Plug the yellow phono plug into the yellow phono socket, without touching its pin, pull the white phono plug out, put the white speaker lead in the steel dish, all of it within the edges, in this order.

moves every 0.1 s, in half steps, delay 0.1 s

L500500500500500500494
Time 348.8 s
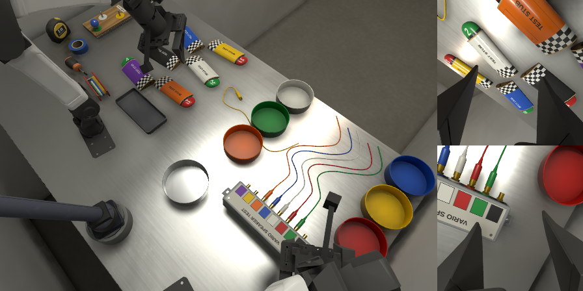C561 R543648275525593526596480481075 L462649403533593519408526531075

L510492497500494500500
L526480491497484500487
L551478485494470502500
L576486479491458509489
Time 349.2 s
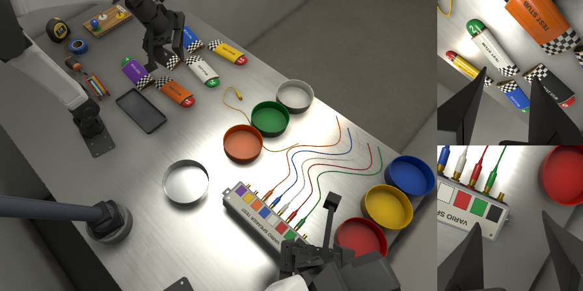C561 R543648275525593526596480481075 L465646402531593520406527523056

L593502475491452514500
L599516470490450517489
L598528468495450516500
L598536468501452514493
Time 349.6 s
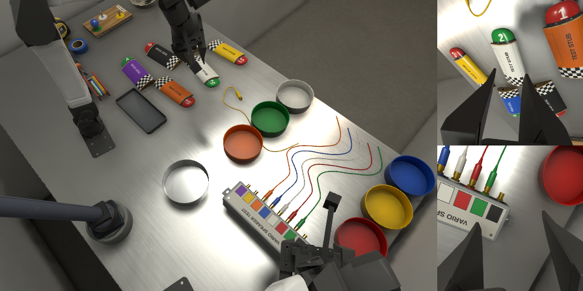C561 R544648275525593526596480481075 L483647398516596522402519490034

L595538471504458512500
L589538473504468509496
L581538476505476506500
L571534478505484504500
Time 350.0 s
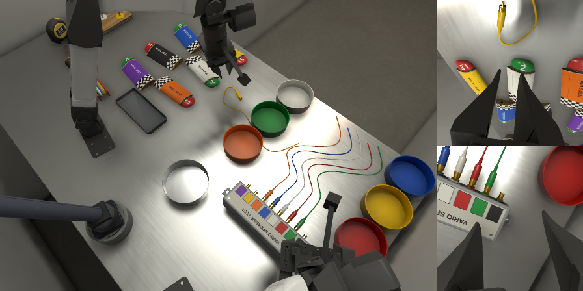C561 R543648275525593526596480481075 L502654393503596527407513465023

L556528482
L542522487501496502500
L524516492
L512508496
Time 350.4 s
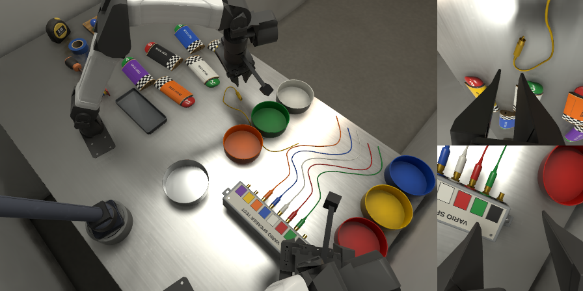C561 R543648275525593526596480481075 L512659390501596529409512460023

hold
hold
L500508500
L496526501496504505500
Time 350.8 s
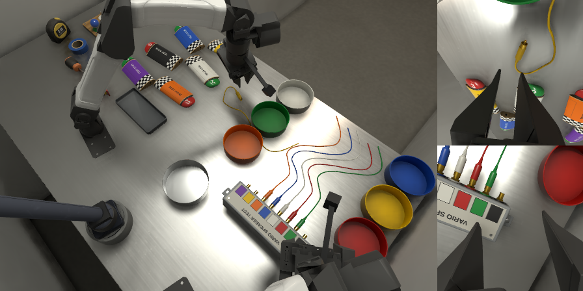C561 R543648275525593526596480481075 L513659389501596528409512460023

L490548500493508507500
L487558499491508509500
L487558502491508509500
L492546506
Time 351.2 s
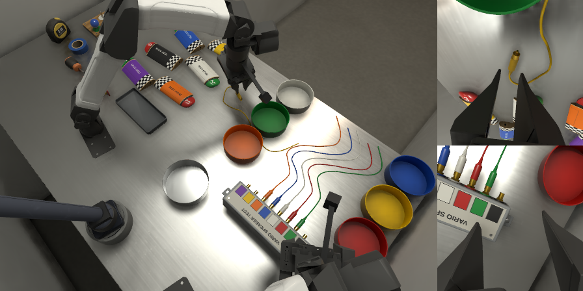C561 R544648275525593526596480481075 L511667389498597524407507464023

L495536506
L497528507
L496526505500500503500
L492524503499500506500
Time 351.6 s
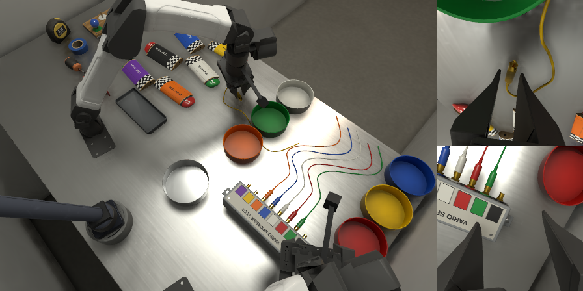C561 R543648275525593526596480481075 L511673391497597523406506465023

L490524500497500507500
L487526499497500507500
L483530497497500510500
L482532499
L483532500498500511477
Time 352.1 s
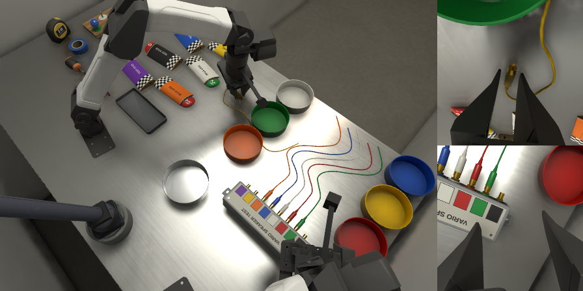C561 R543648275525593526596480481075 L510674390496597523406505465023

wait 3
L491530501499500506500
hold
hold
L488532501
hold
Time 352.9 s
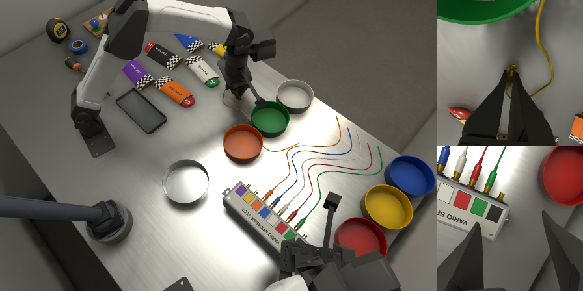C561 R543648275525593526596480481075 L509674390495597522406503466010

hold
L494510502499498506500
L500484500502498503500
L509448489508504501500
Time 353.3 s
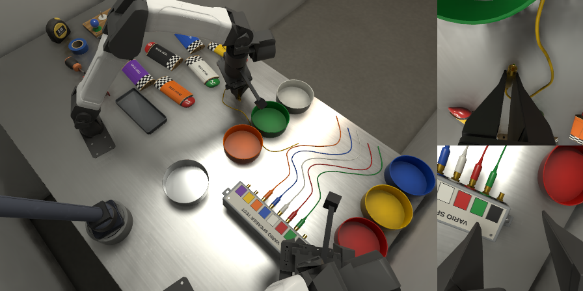C561 R543648275525593526596480481075 L509674390495597522406504465010

L520422476513512498500
L528414450518524494500
L531416428520532493500
L533422412517540490500
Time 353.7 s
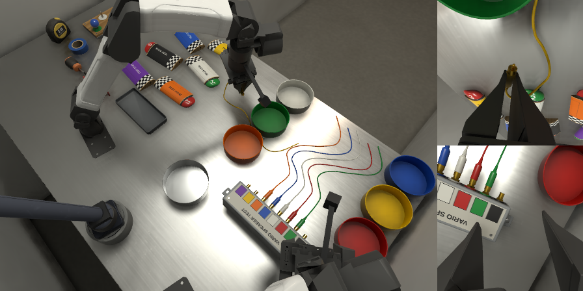C561 R543648275525593526596480481075 L512662386498595530404506473010

L534424411512544486500
L531432410509548486500
L530438409507550485500
L529454404501554484500
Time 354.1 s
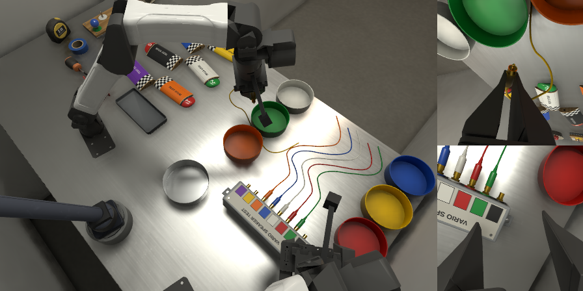C561 R544648275525593526596480481075 L519648368515592537401515502010

L527472401495556486500
L523492402489558488500
L519510404486558491500
L518528403485556493500
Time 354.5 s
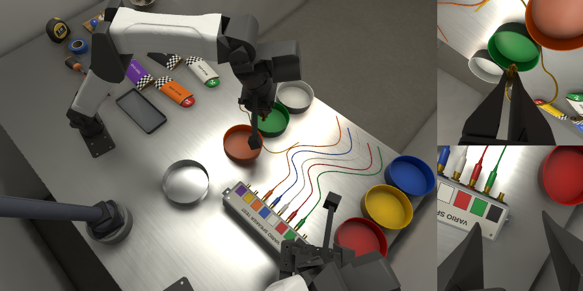C561 R543648275525593526596480481075 L524643349534591525410524538010

L519540400485554496500
L515554402486544498500
L510568411488534501500
L497570428492524503500
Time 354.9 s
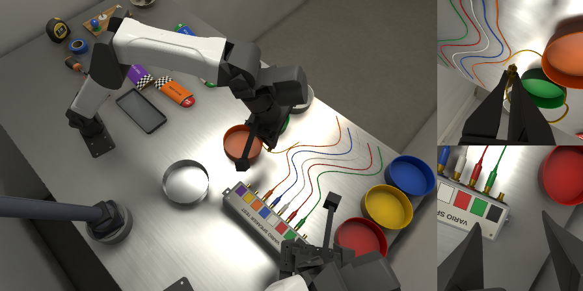C561 R543648275525593526596480481075 L528650330543590502429532563010

L489564444494516502500
L483548463497508502500
L482536476
L488516487
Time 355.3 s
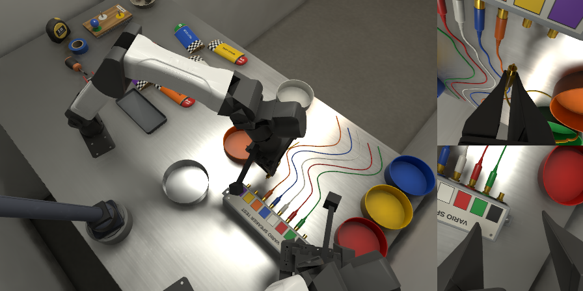C561 R544648275525593526596480481075 L527662319541591493437534570010

hold
hold
hold
L495496486496502495500
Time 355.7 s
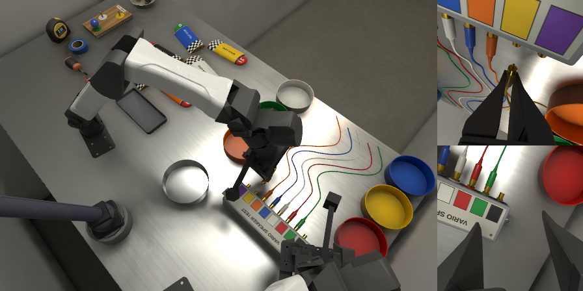C561 R543648275525593526596480481075 L525665318540591493437533570010

L490498475494502495500
L487500475
L490498483498500497500
hold
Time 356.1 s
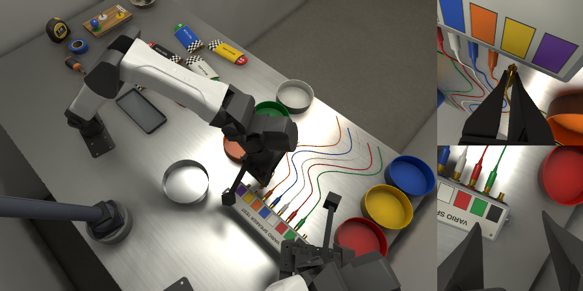C561 R543648275525593526596480481075 L523666314542590490438536570010

hold
hold
L494494495502500499500
L490494493
L491494491
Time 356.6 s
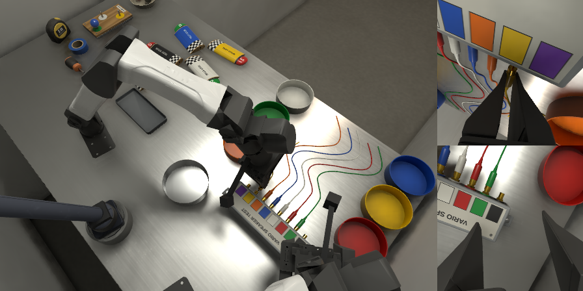C561 R543648275525593526596480481075 L522666314542590491438536570010

L494494492
L494494492
L490494490
L480496480496504505500
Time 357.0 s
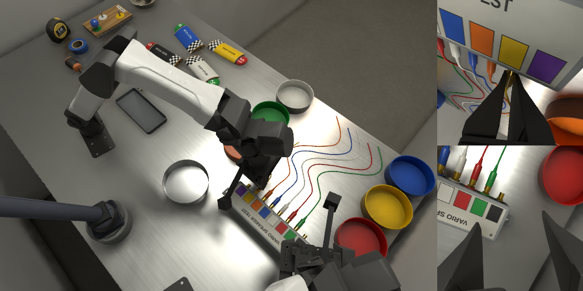C561 R543648275525593526596480481075 L521666313542590492438536570010

L468500469494508509500
L446502453489514518500
L427506437485520523500
L425506434484520526500
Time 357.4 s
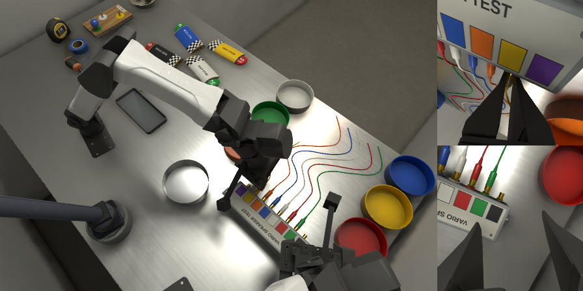C561 R543648275525593526596480481075 L520666312542591491438535570010

hold
L426506435
hold
L413506427481522529500
L345508385470536551500
L269506339456552576500
L208494309446562599500
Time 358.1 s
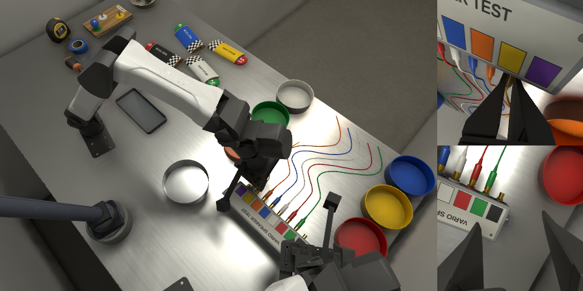C561 R543648275525593526596480481075 L519666310540591490438535570010

L159484290439568616500
L136476282436572626500
L139474285436570626500
L201488317446560603500
L279502356460548574500
L498500497498502501500
L493502493
L485500486493504507500
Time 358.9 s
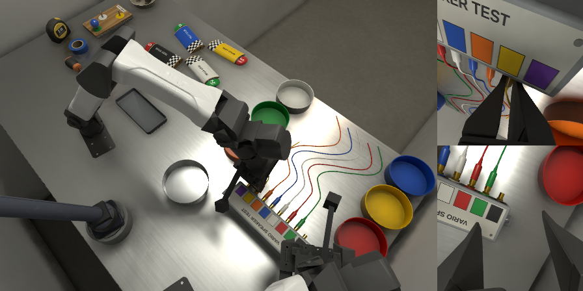C561 R544648275525593526596480481075 L519666310541591491439535571010

hold
R500500500
L494496495494502505500
L526488526501492492500
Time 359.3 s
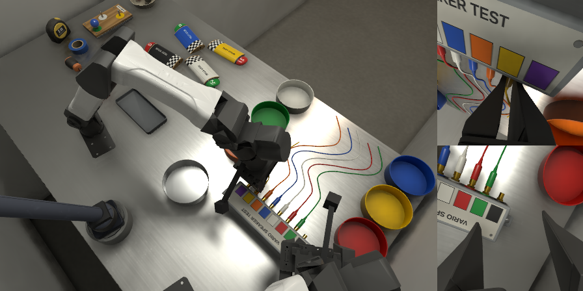C561 R544648275525593526596480481075 L520666311542591492438535570010

L544482540507488485500
L545482541507486483500
L535484531503490488500
L510490507499498496500
L495494494496502501500
R500500500 L495494494496502501500
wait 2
L498494497498502501510
L498494497498502501509
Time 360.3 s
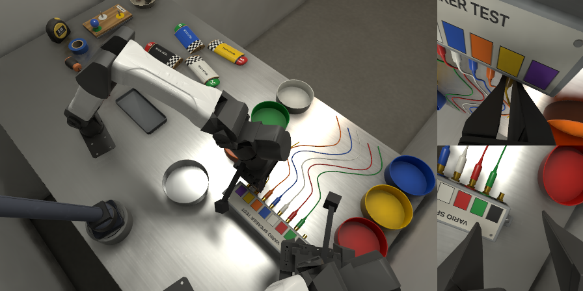C561 R544648275525593526596480481075 L520666311542590491438535570010

L499494498
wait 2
L500496497497500500500
L498488501
L493470510
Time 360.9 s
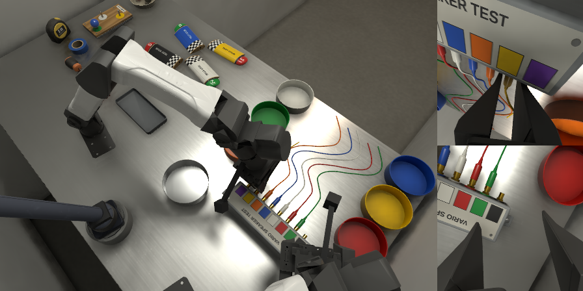C561 R544648275525593526596480481075 L520665312541591491438535570019

R500500503499492498496 L481446521498502501500
R499502508494478495500 L470424537
R498502514487462492493 L459420552501502502500
R497502520482448489500 L449436572506504501500
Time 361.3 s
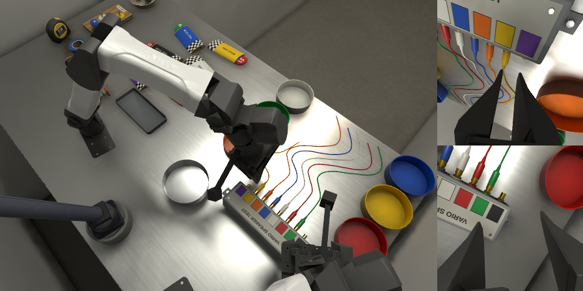C561 R543649276524594526597478491066 L516655317541591491438535570019

R498500524481438484495 L440462588510506503503
R496502525481434484500 L436484599514506505500
R496502522479434485495 L436494599515506507503
R496502522479434485500 L437496600515508507500
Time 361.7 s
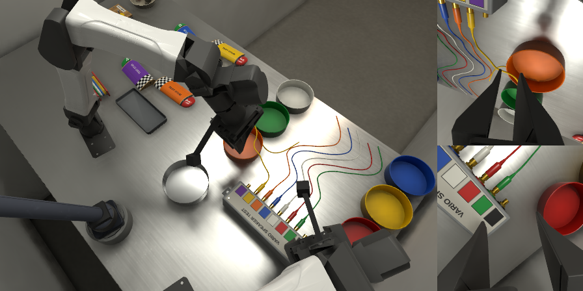C561 R542649281523594524589470534056 L505648334539592496440529575023

R496502522481434484494 L437494600514508505500
R494504522482432486500 L435496601515508504500
R495504521481434487495 L434496600515508504504
R496504522482434486500 L434498600515508504500
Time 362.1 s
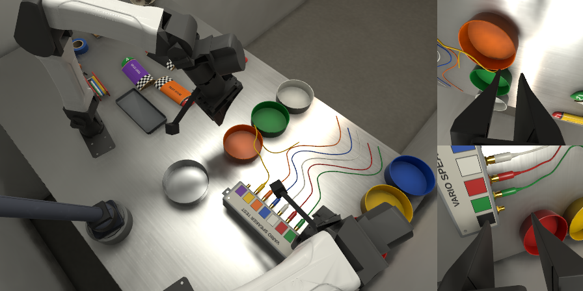C561 R541650285522595522561469572045 L493648354536593503443519580027

R496504522482434486496 L435498601514508505500
R495504521482434486500 L437498597514508505500
R496502522482432486495 L443498591514506505500
R496502522482432486500 L446496579512506503500
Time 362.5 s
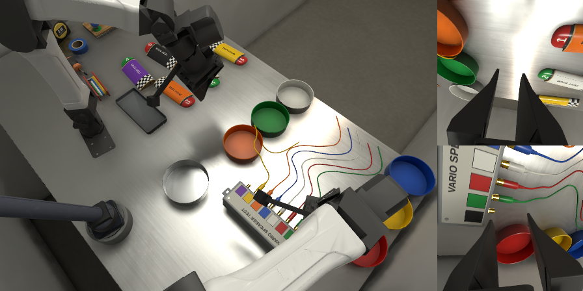C561 R540651289522595521520475595036 L481647373534594511447509584027

R498504521482434486495 L454496563510506503503
R498504521482434486500 L466498545507504503500
R496504522482432486495 L478500528504502502500
R496502522483432487500 L488500514
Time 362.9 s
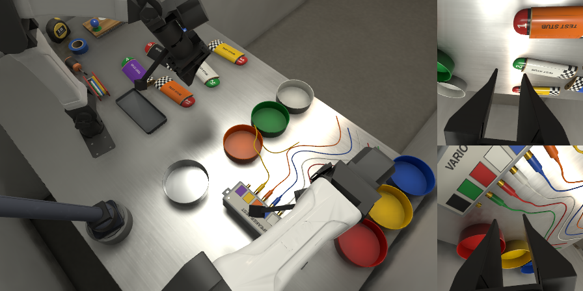C561 R540651294522595520474486595026 L473647385532593516450503586030

R492506520483436487495
R487512519486444488500
R480518517489456491500
R477522512494476495500
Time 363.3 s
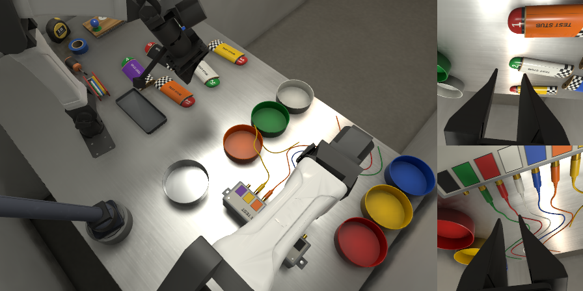C561 R538653298523595520437499577021 L473647386532593516450502586030

R479520505
hold
R496502501500498500497
R500498500500500500497
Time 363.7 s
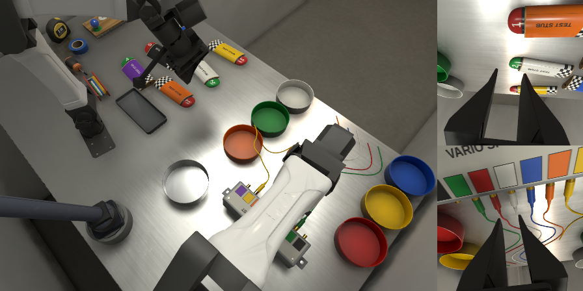C561 R535656299522596519432501573020 L473647386532593516450502586030

R500498500
R500498503
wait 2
R496516505503498498500
R494534509504498499500
R492546506
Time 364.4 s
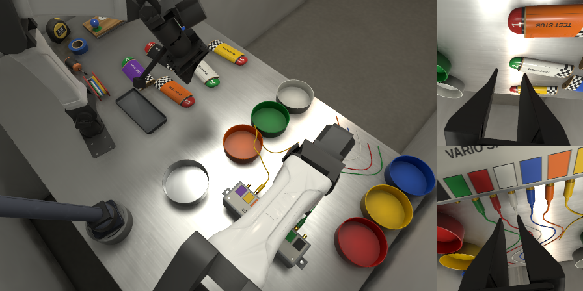C561 R535657299522595520431501573018 L473647386532593516450502586030

R495544504
R497538502
R497534502
R498522501
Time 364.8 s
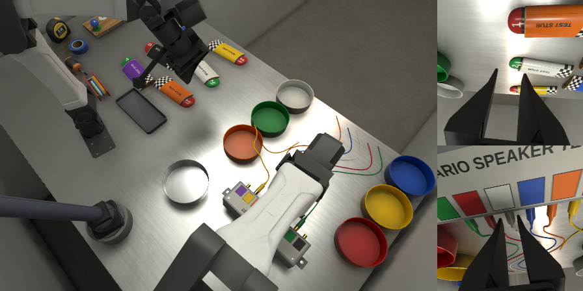C561 R534665300522595521431500573018 L473647386532593516450502586030

hold
R497504500
R497504500500500500482
hold
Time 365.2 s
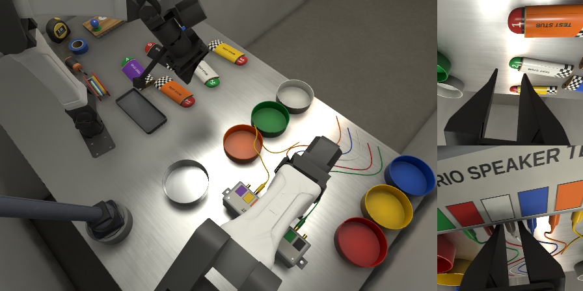C561 R534667300522595521431500572018 L473647386532593516450502586030

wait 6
R538478542518500484500
R575452579535502467500
R606422616552502450500
R636388646569502435500
R663356670582504423500
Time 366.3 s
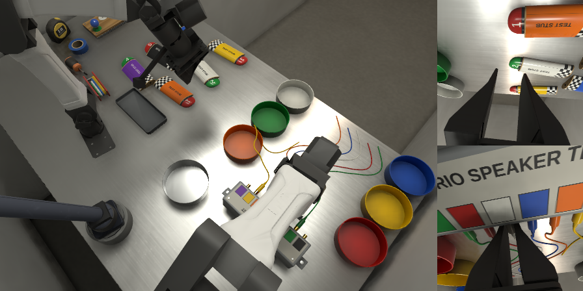C561 R535667300524595522432501573010 L473647386532593516450502586030

R682322692596504411500
R698292707606504401500
R673278681599504411500
R598336597563504444500
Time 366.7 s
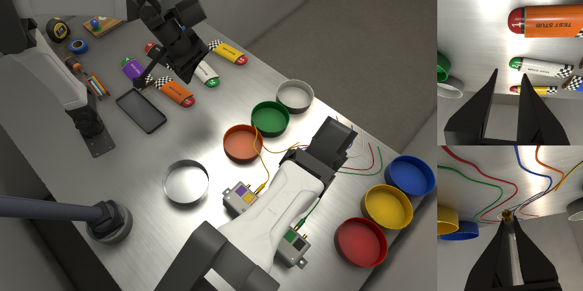C561 R556648323553567552432497573010 L473647386532593516450502586030

R551408542534504468500
R522456514514504485500
hold
R506488498503502498500
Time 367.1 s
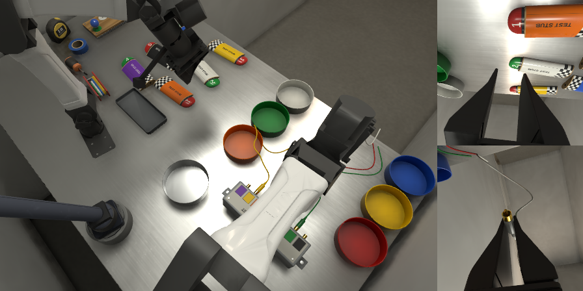C561 R565632332565544562433494574010 L473647386532593516450502586030

hold
hold
R503488500
hold
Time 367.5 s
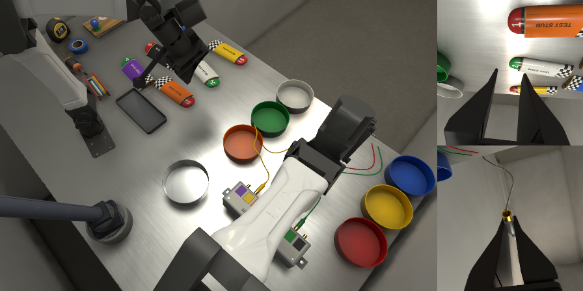C561 R565632332565543563433494574010 L473647386532593516450502586030

hold
hold
hold
hold
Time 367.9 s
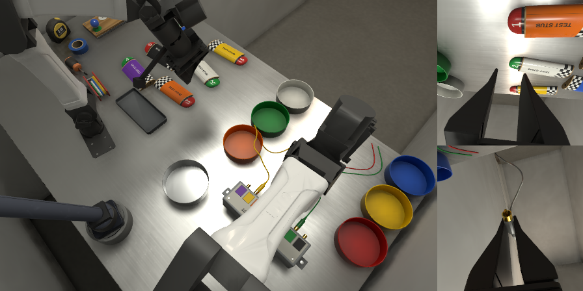C561 R565632332565543562433494574010 L473647386532593516450502586030

hold
hold
hold
R503482500506502498500
R502474499507502500500
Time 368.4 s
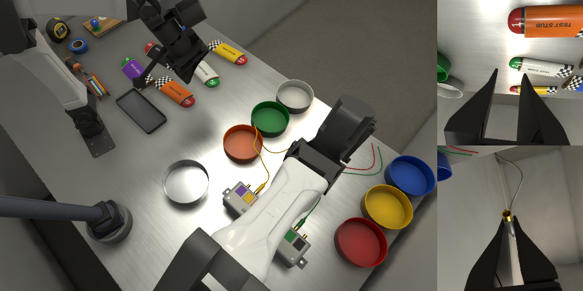C561 R565632331565543563433494574010 L473647386532593516450502586030

R499462498510502500500
R496454495514504502500
R493442493518506504500
R489432491522506506500
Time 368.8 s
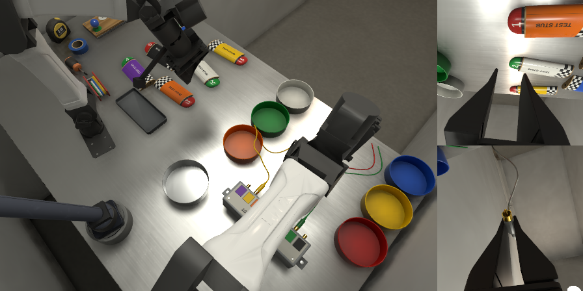C561 R565626331566540564435488575010 L473647386532593516450502586030

R483420490525504507500
R476412488527504510500
R467402485531504515500
R458396483532504516500
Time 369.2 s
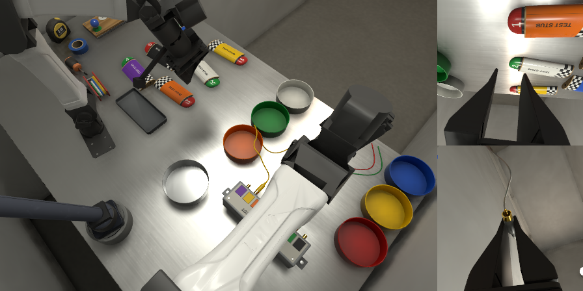C561 R561611329565534568438472574010 L473647386532593516450502586030

R450396482534504520500
R444402484535502521500
R437412484532500524500
R428416486530496528500
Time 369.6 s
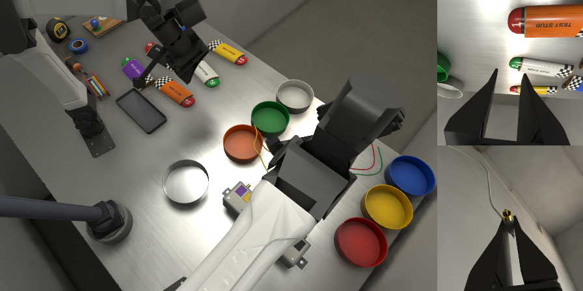C561 R551593326562527573446448566010 L473647386532593516450502586030

R419424487530494530500
R412430487528492532500
R402438487526490536500
R399444487523488538500
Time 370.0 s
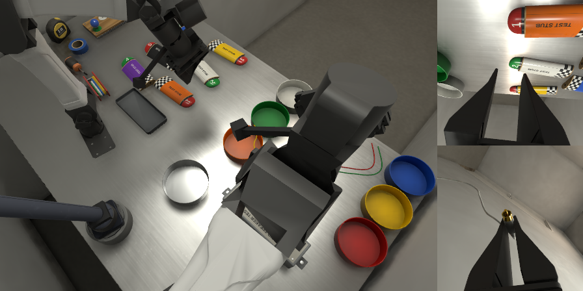C561 R535579323554526580457426552010 L473647386532593516450502586030

R393452486519486540500
R393458486516484543500
R389464484514484547500
R388470482511482549500
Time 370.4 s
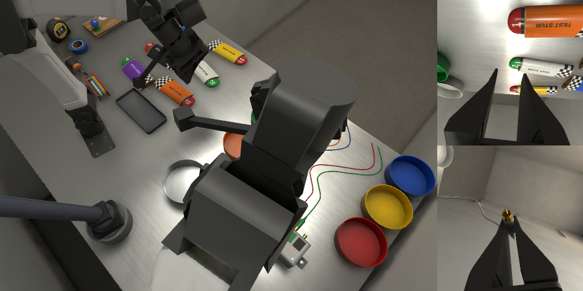C561 R515571321538529588477411539010 L473647386532593516450502586030

R387478481504482549500
R388484478499480550500
R385490475494480554500
R389494470492480553500
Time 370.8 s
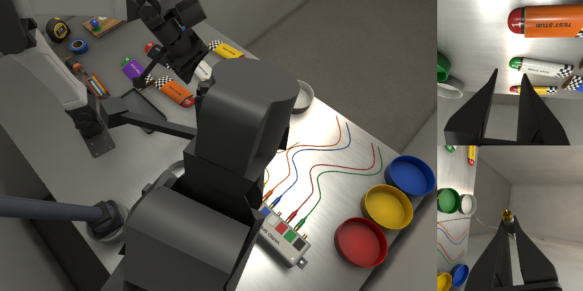C561 R493568318515537592504407537010 L473647386532593516450502586030

R396496469488480551500
R406498469487482547500
R416502470485484541500
R427502471486486535500
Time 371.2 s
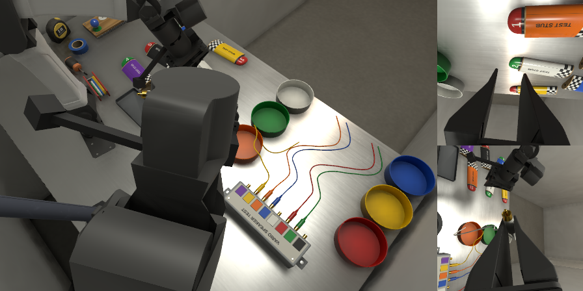C561 R473568312490546588529417547010 L473647386532593516450502586030

R441502476487488529500
R451500481489490523500
R464500484490492517500
R475500486494494512500
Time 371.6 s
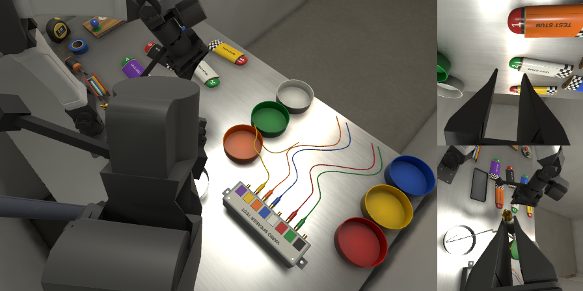C561 R462569308474550583540428556010 L473647386532593516450502586030

R486500491
R492500496500498503500
R496500498
hold
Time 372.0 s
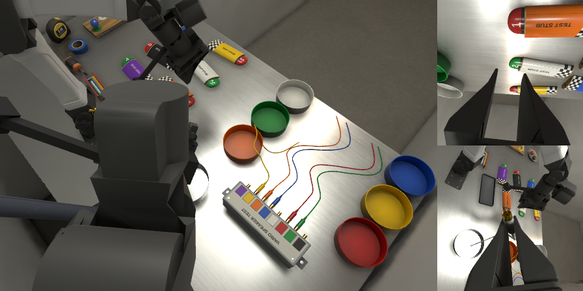C561 R460569307471551581541430559010 L473647386532593516450502586030

hold
hold
hold
hold
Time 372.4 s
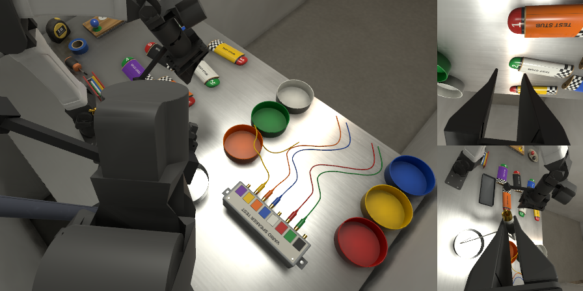C561 R460569307471551581541430559010 L473647386532593516450502586030

hold
hold
hold
hold
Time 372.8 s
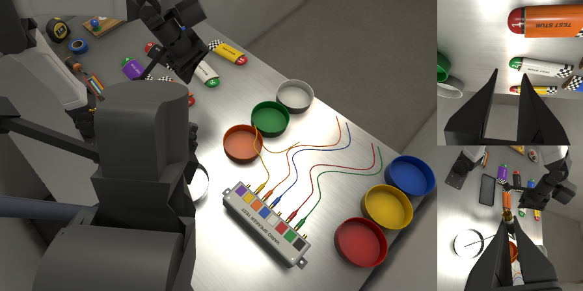C561 R460569307471551581541430559010 L473647386532593516450502586030

hold
hold
hold
hold
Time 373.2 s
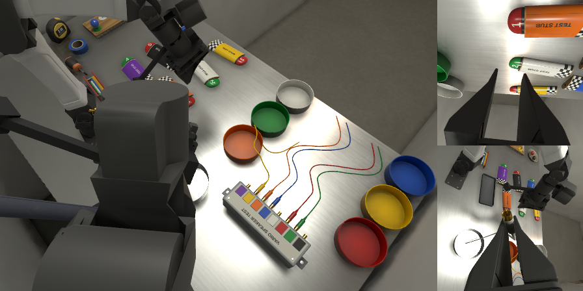C561 R460569307471551581541430559010 L473647386532593516450502586030

hold
hold
hold
hold
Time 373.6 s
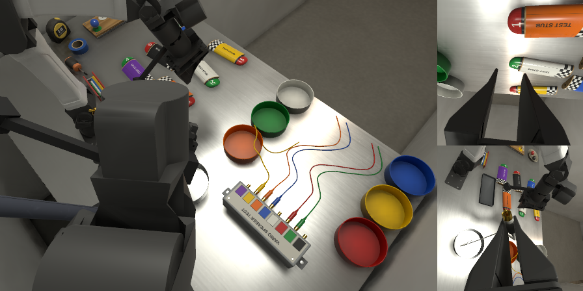C561 R460569307471551581541430559010 L473647386532593516450502586030

hold
hold
hold
hold
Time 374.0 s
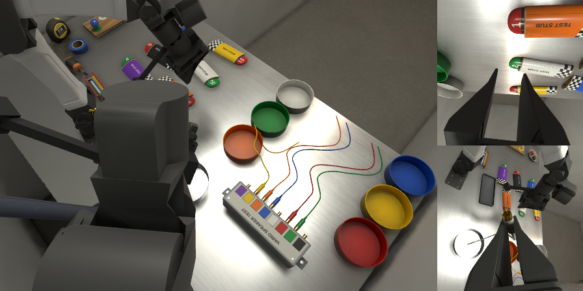C561 R460569307471551581541430559010 L473647386532593516450502586030

hold
hold
hold
hold
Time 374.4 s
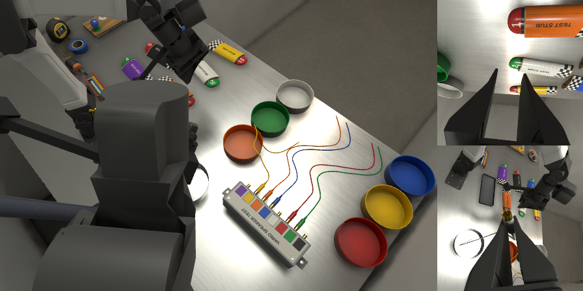C561 R460569307471551581541430559010 L473647386532593516450502586030

hold
hold
hold
hold
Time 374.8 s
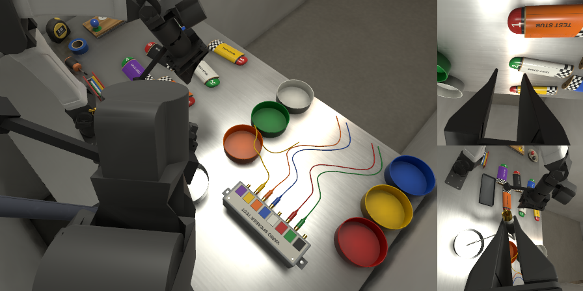C561 R460569307471551581541430559010 L473647386532593516450502586030

hold
hold
hold
hold
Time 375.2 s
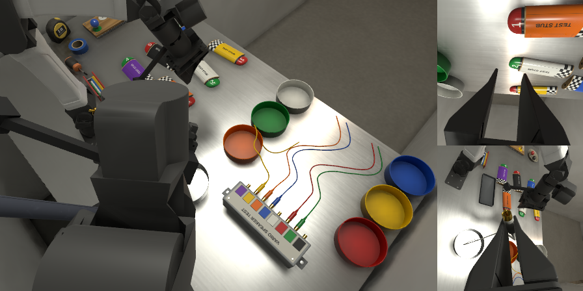C561 R460569307471551581541430559010 L473647386532593516450502586030

R494504509495498504500
R491510521488494507500
R487528534479490508500
R485548543471488511500
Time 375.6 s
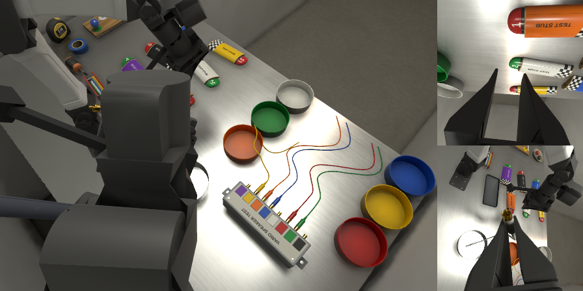C561 R459570309468554577542435563010 L473647386532593516450502586030

R482568550468488511500
R481582556468486511500
R484596553471486511500
R487604544471488511500
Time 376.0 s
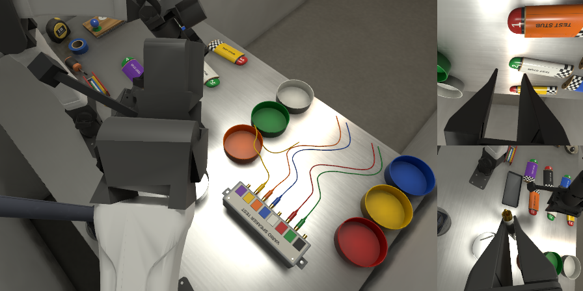C561 R456584320458566561540453579010 L473647386532593516450502586030

R495604511470492507500
R510594476470498500500
R528574433478508494500
R541556403486516491500
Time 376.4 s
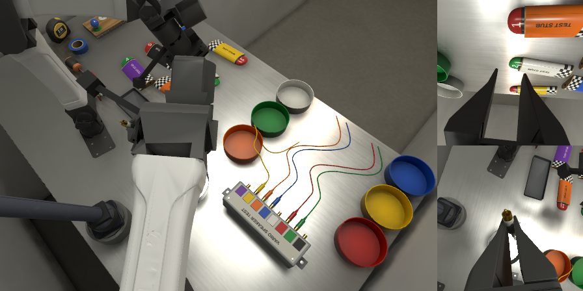C561 R456604320454576546538471588010 L473647386532593516450502586030

R549542383495522486500
R546542383499524486500
R529562410490516490500
R510582446476504498500
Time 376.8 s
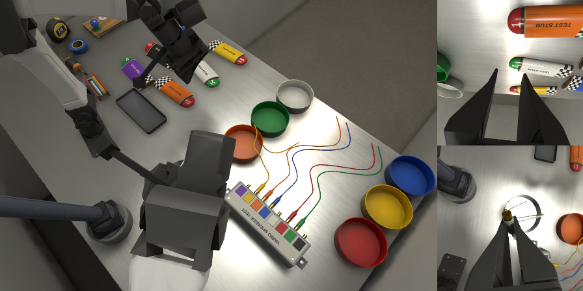C561 R465612298467581549548469582010 L473647386532593516450502586030

R487586492465488506500
R468576524463476510500
R454570546460470509500
R448572555460470509500
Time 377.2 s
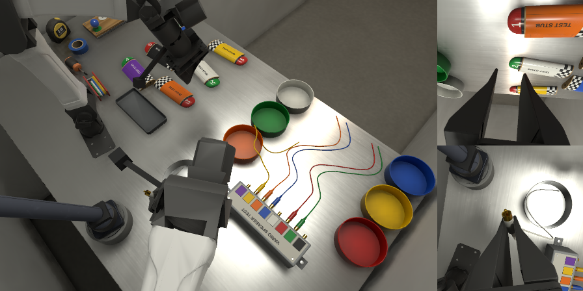C561 R462628298461588526540491591010 L473647386532593516450502586030

R441570562464470509500
R439568572470470507500
R438566585482470503500
R445558592497468500500
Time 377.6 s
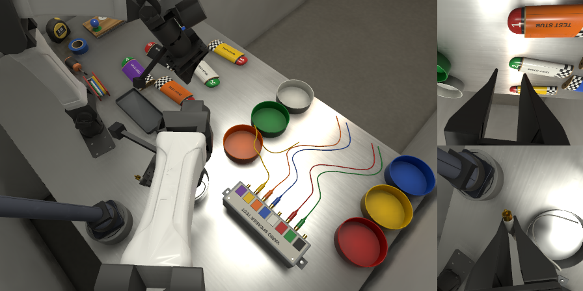C561 R450641311454589497521514597010 L473647386532593516450502586030

R467536591519460496500
R497512581541452492500
R519494563554444486500
R526490550557436480500
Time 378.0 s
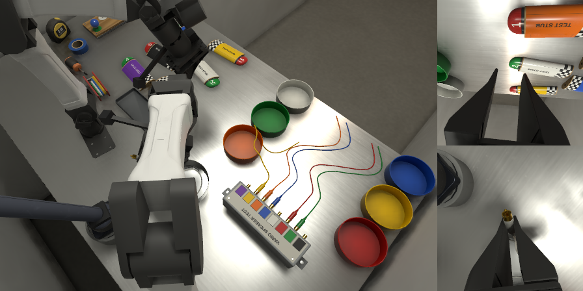C561 R446647328459591500493496600010 L473647386532593516450502586030

R533492535554426476500
R534494523549422472500
R533498508539414469500
R534500495531410468500
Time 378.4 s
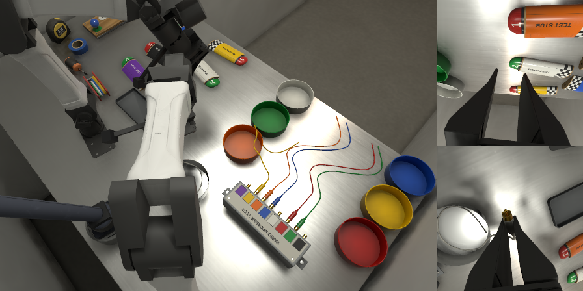C561 R452645333470594516443469576010 L473647386532593516450502586030

R529502482524404468500
R525502470519402469500
R523502464513400471500
R522502459512396472500
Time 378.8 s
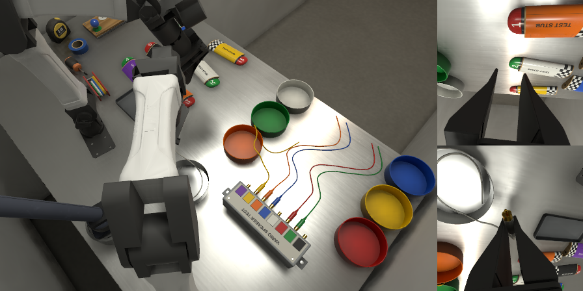C561 R458646329480597514404478520010 L473647386532593516450502586030

R521500458508394474500
R520498456510394476500
R521498455506394478500
R523500454505394479500
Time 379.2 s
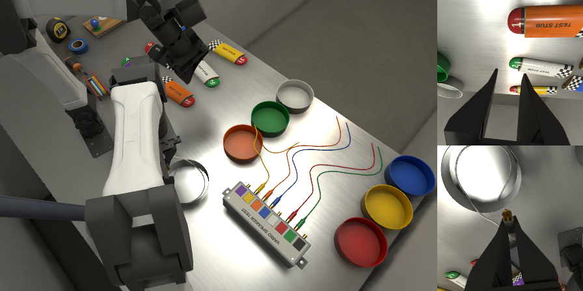C561 R462646321489599509414495450010 L473647386532593516450502586030

R524504458500396480500
R525512462494398482500
R526526471486408488500
R525536480480422492500
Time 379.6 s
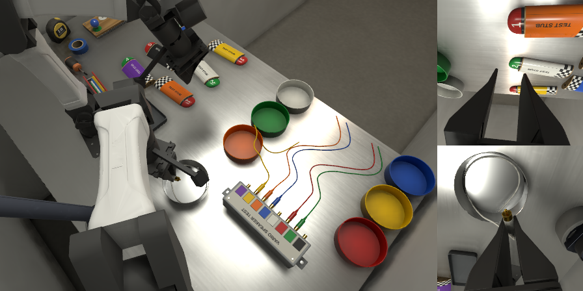C561 R466647314497600504459502409010 L473647386532593516450502586030

R515528489484450495500
hold
R504502499
hold
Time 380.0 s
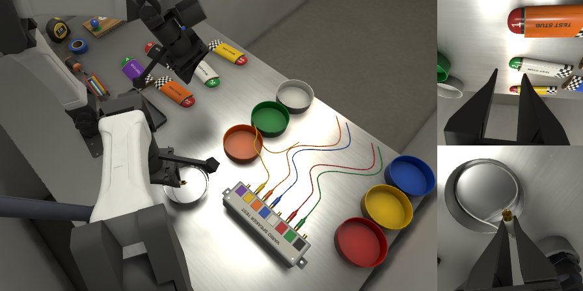C561 R469652311501600494495494400010 L473647386532593516450502586030

R503508498497498500500
R510532497486486501500
R518560497471476501500
R519578499468478504500
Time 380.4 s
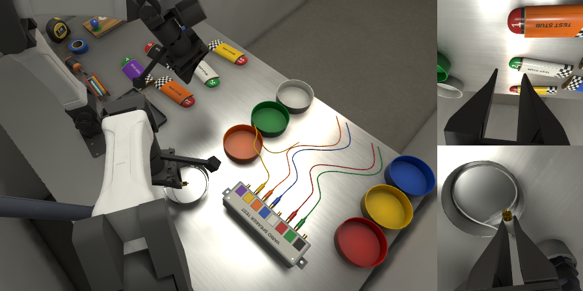C561 R470656311501599488501488401010 L473647386532593516450502586030

R514576499475486503500
R510558500485494503500
R506542498490498503500
R503526498
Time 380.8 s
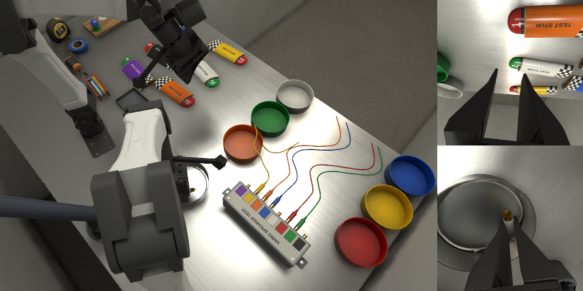C561 R473669311500596474510474404010 L473647386532593516450502586030

R502514499496500501500
hold
hold
hold
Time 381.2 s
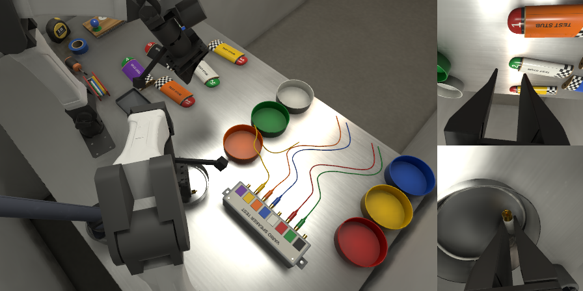C561 R473671311500596471510471405010 L473647386532593516450502586030

R500502500500500500511
hold
hold
hold
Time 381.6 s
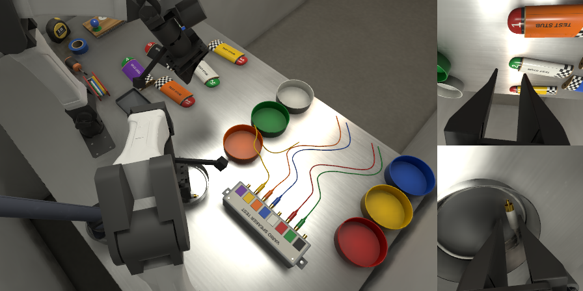C561 R473671311500596471510471405021 L473647386532593516450502586030

hold
hold
R501498502
R500480507
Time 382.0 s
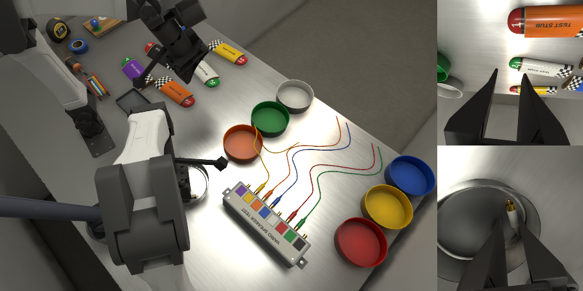C561 R473671311500596471510471405021 L473647386532593516450502586030

R499458513
R501442514501504502500
R501438509504508502503
R501434492510522503500
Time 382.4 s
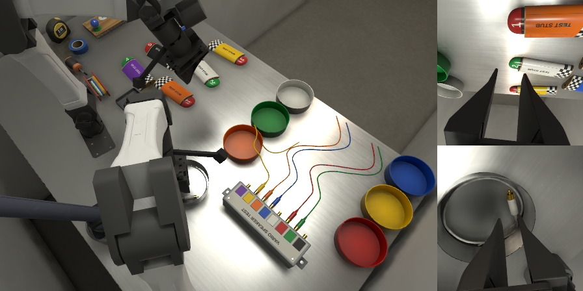C561 R473663313500596471509472404021 L473647386532593516450502586030

R499432471514536502503
R501432454517548503500
R501440447515552504500
R502448449512550503500
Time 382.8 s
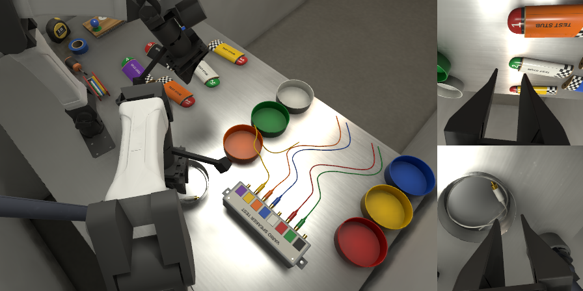C561 R473650307492598482484481403027 L473647386532593516450502586030

R501456454511542505503
R501466464510532503500
R500478473507522503500
R500488483503512500500
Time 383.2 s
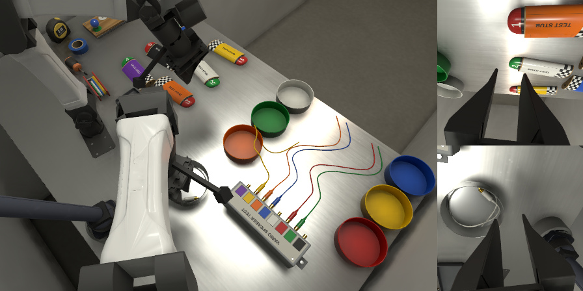C561 R474643300487599492462487409030 L473647386532593516450502586030

hold
R500498497
hold
hold
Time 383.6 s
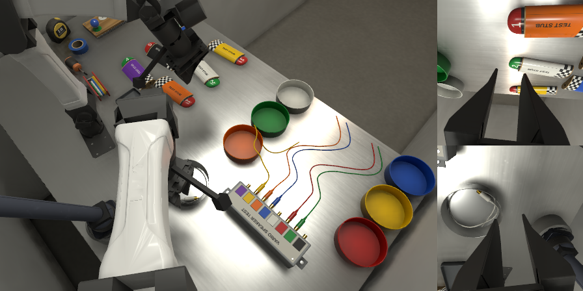C561 R474641298486599494457488410030 L473647386532593516450502586030

hold
hold
hold
hold
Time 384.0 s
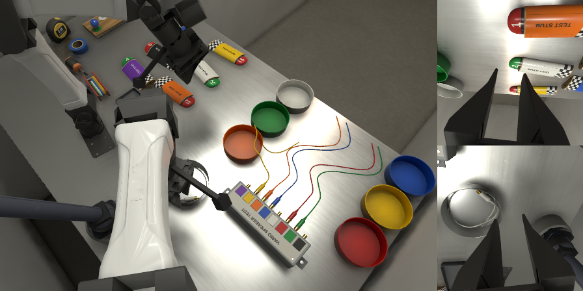C561 R474641298486599494457488410030 L473647386532593516450502586030

hold
hold
hold
hold
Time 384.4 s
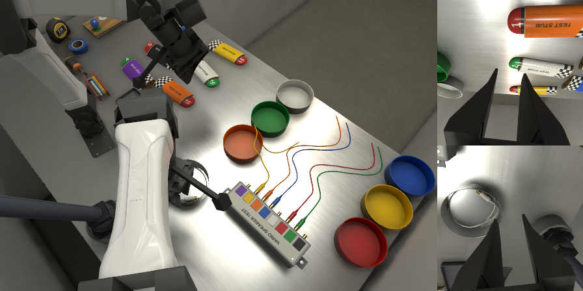C561 R474641298486599494457488410030 L473647386532593516450502586030

done
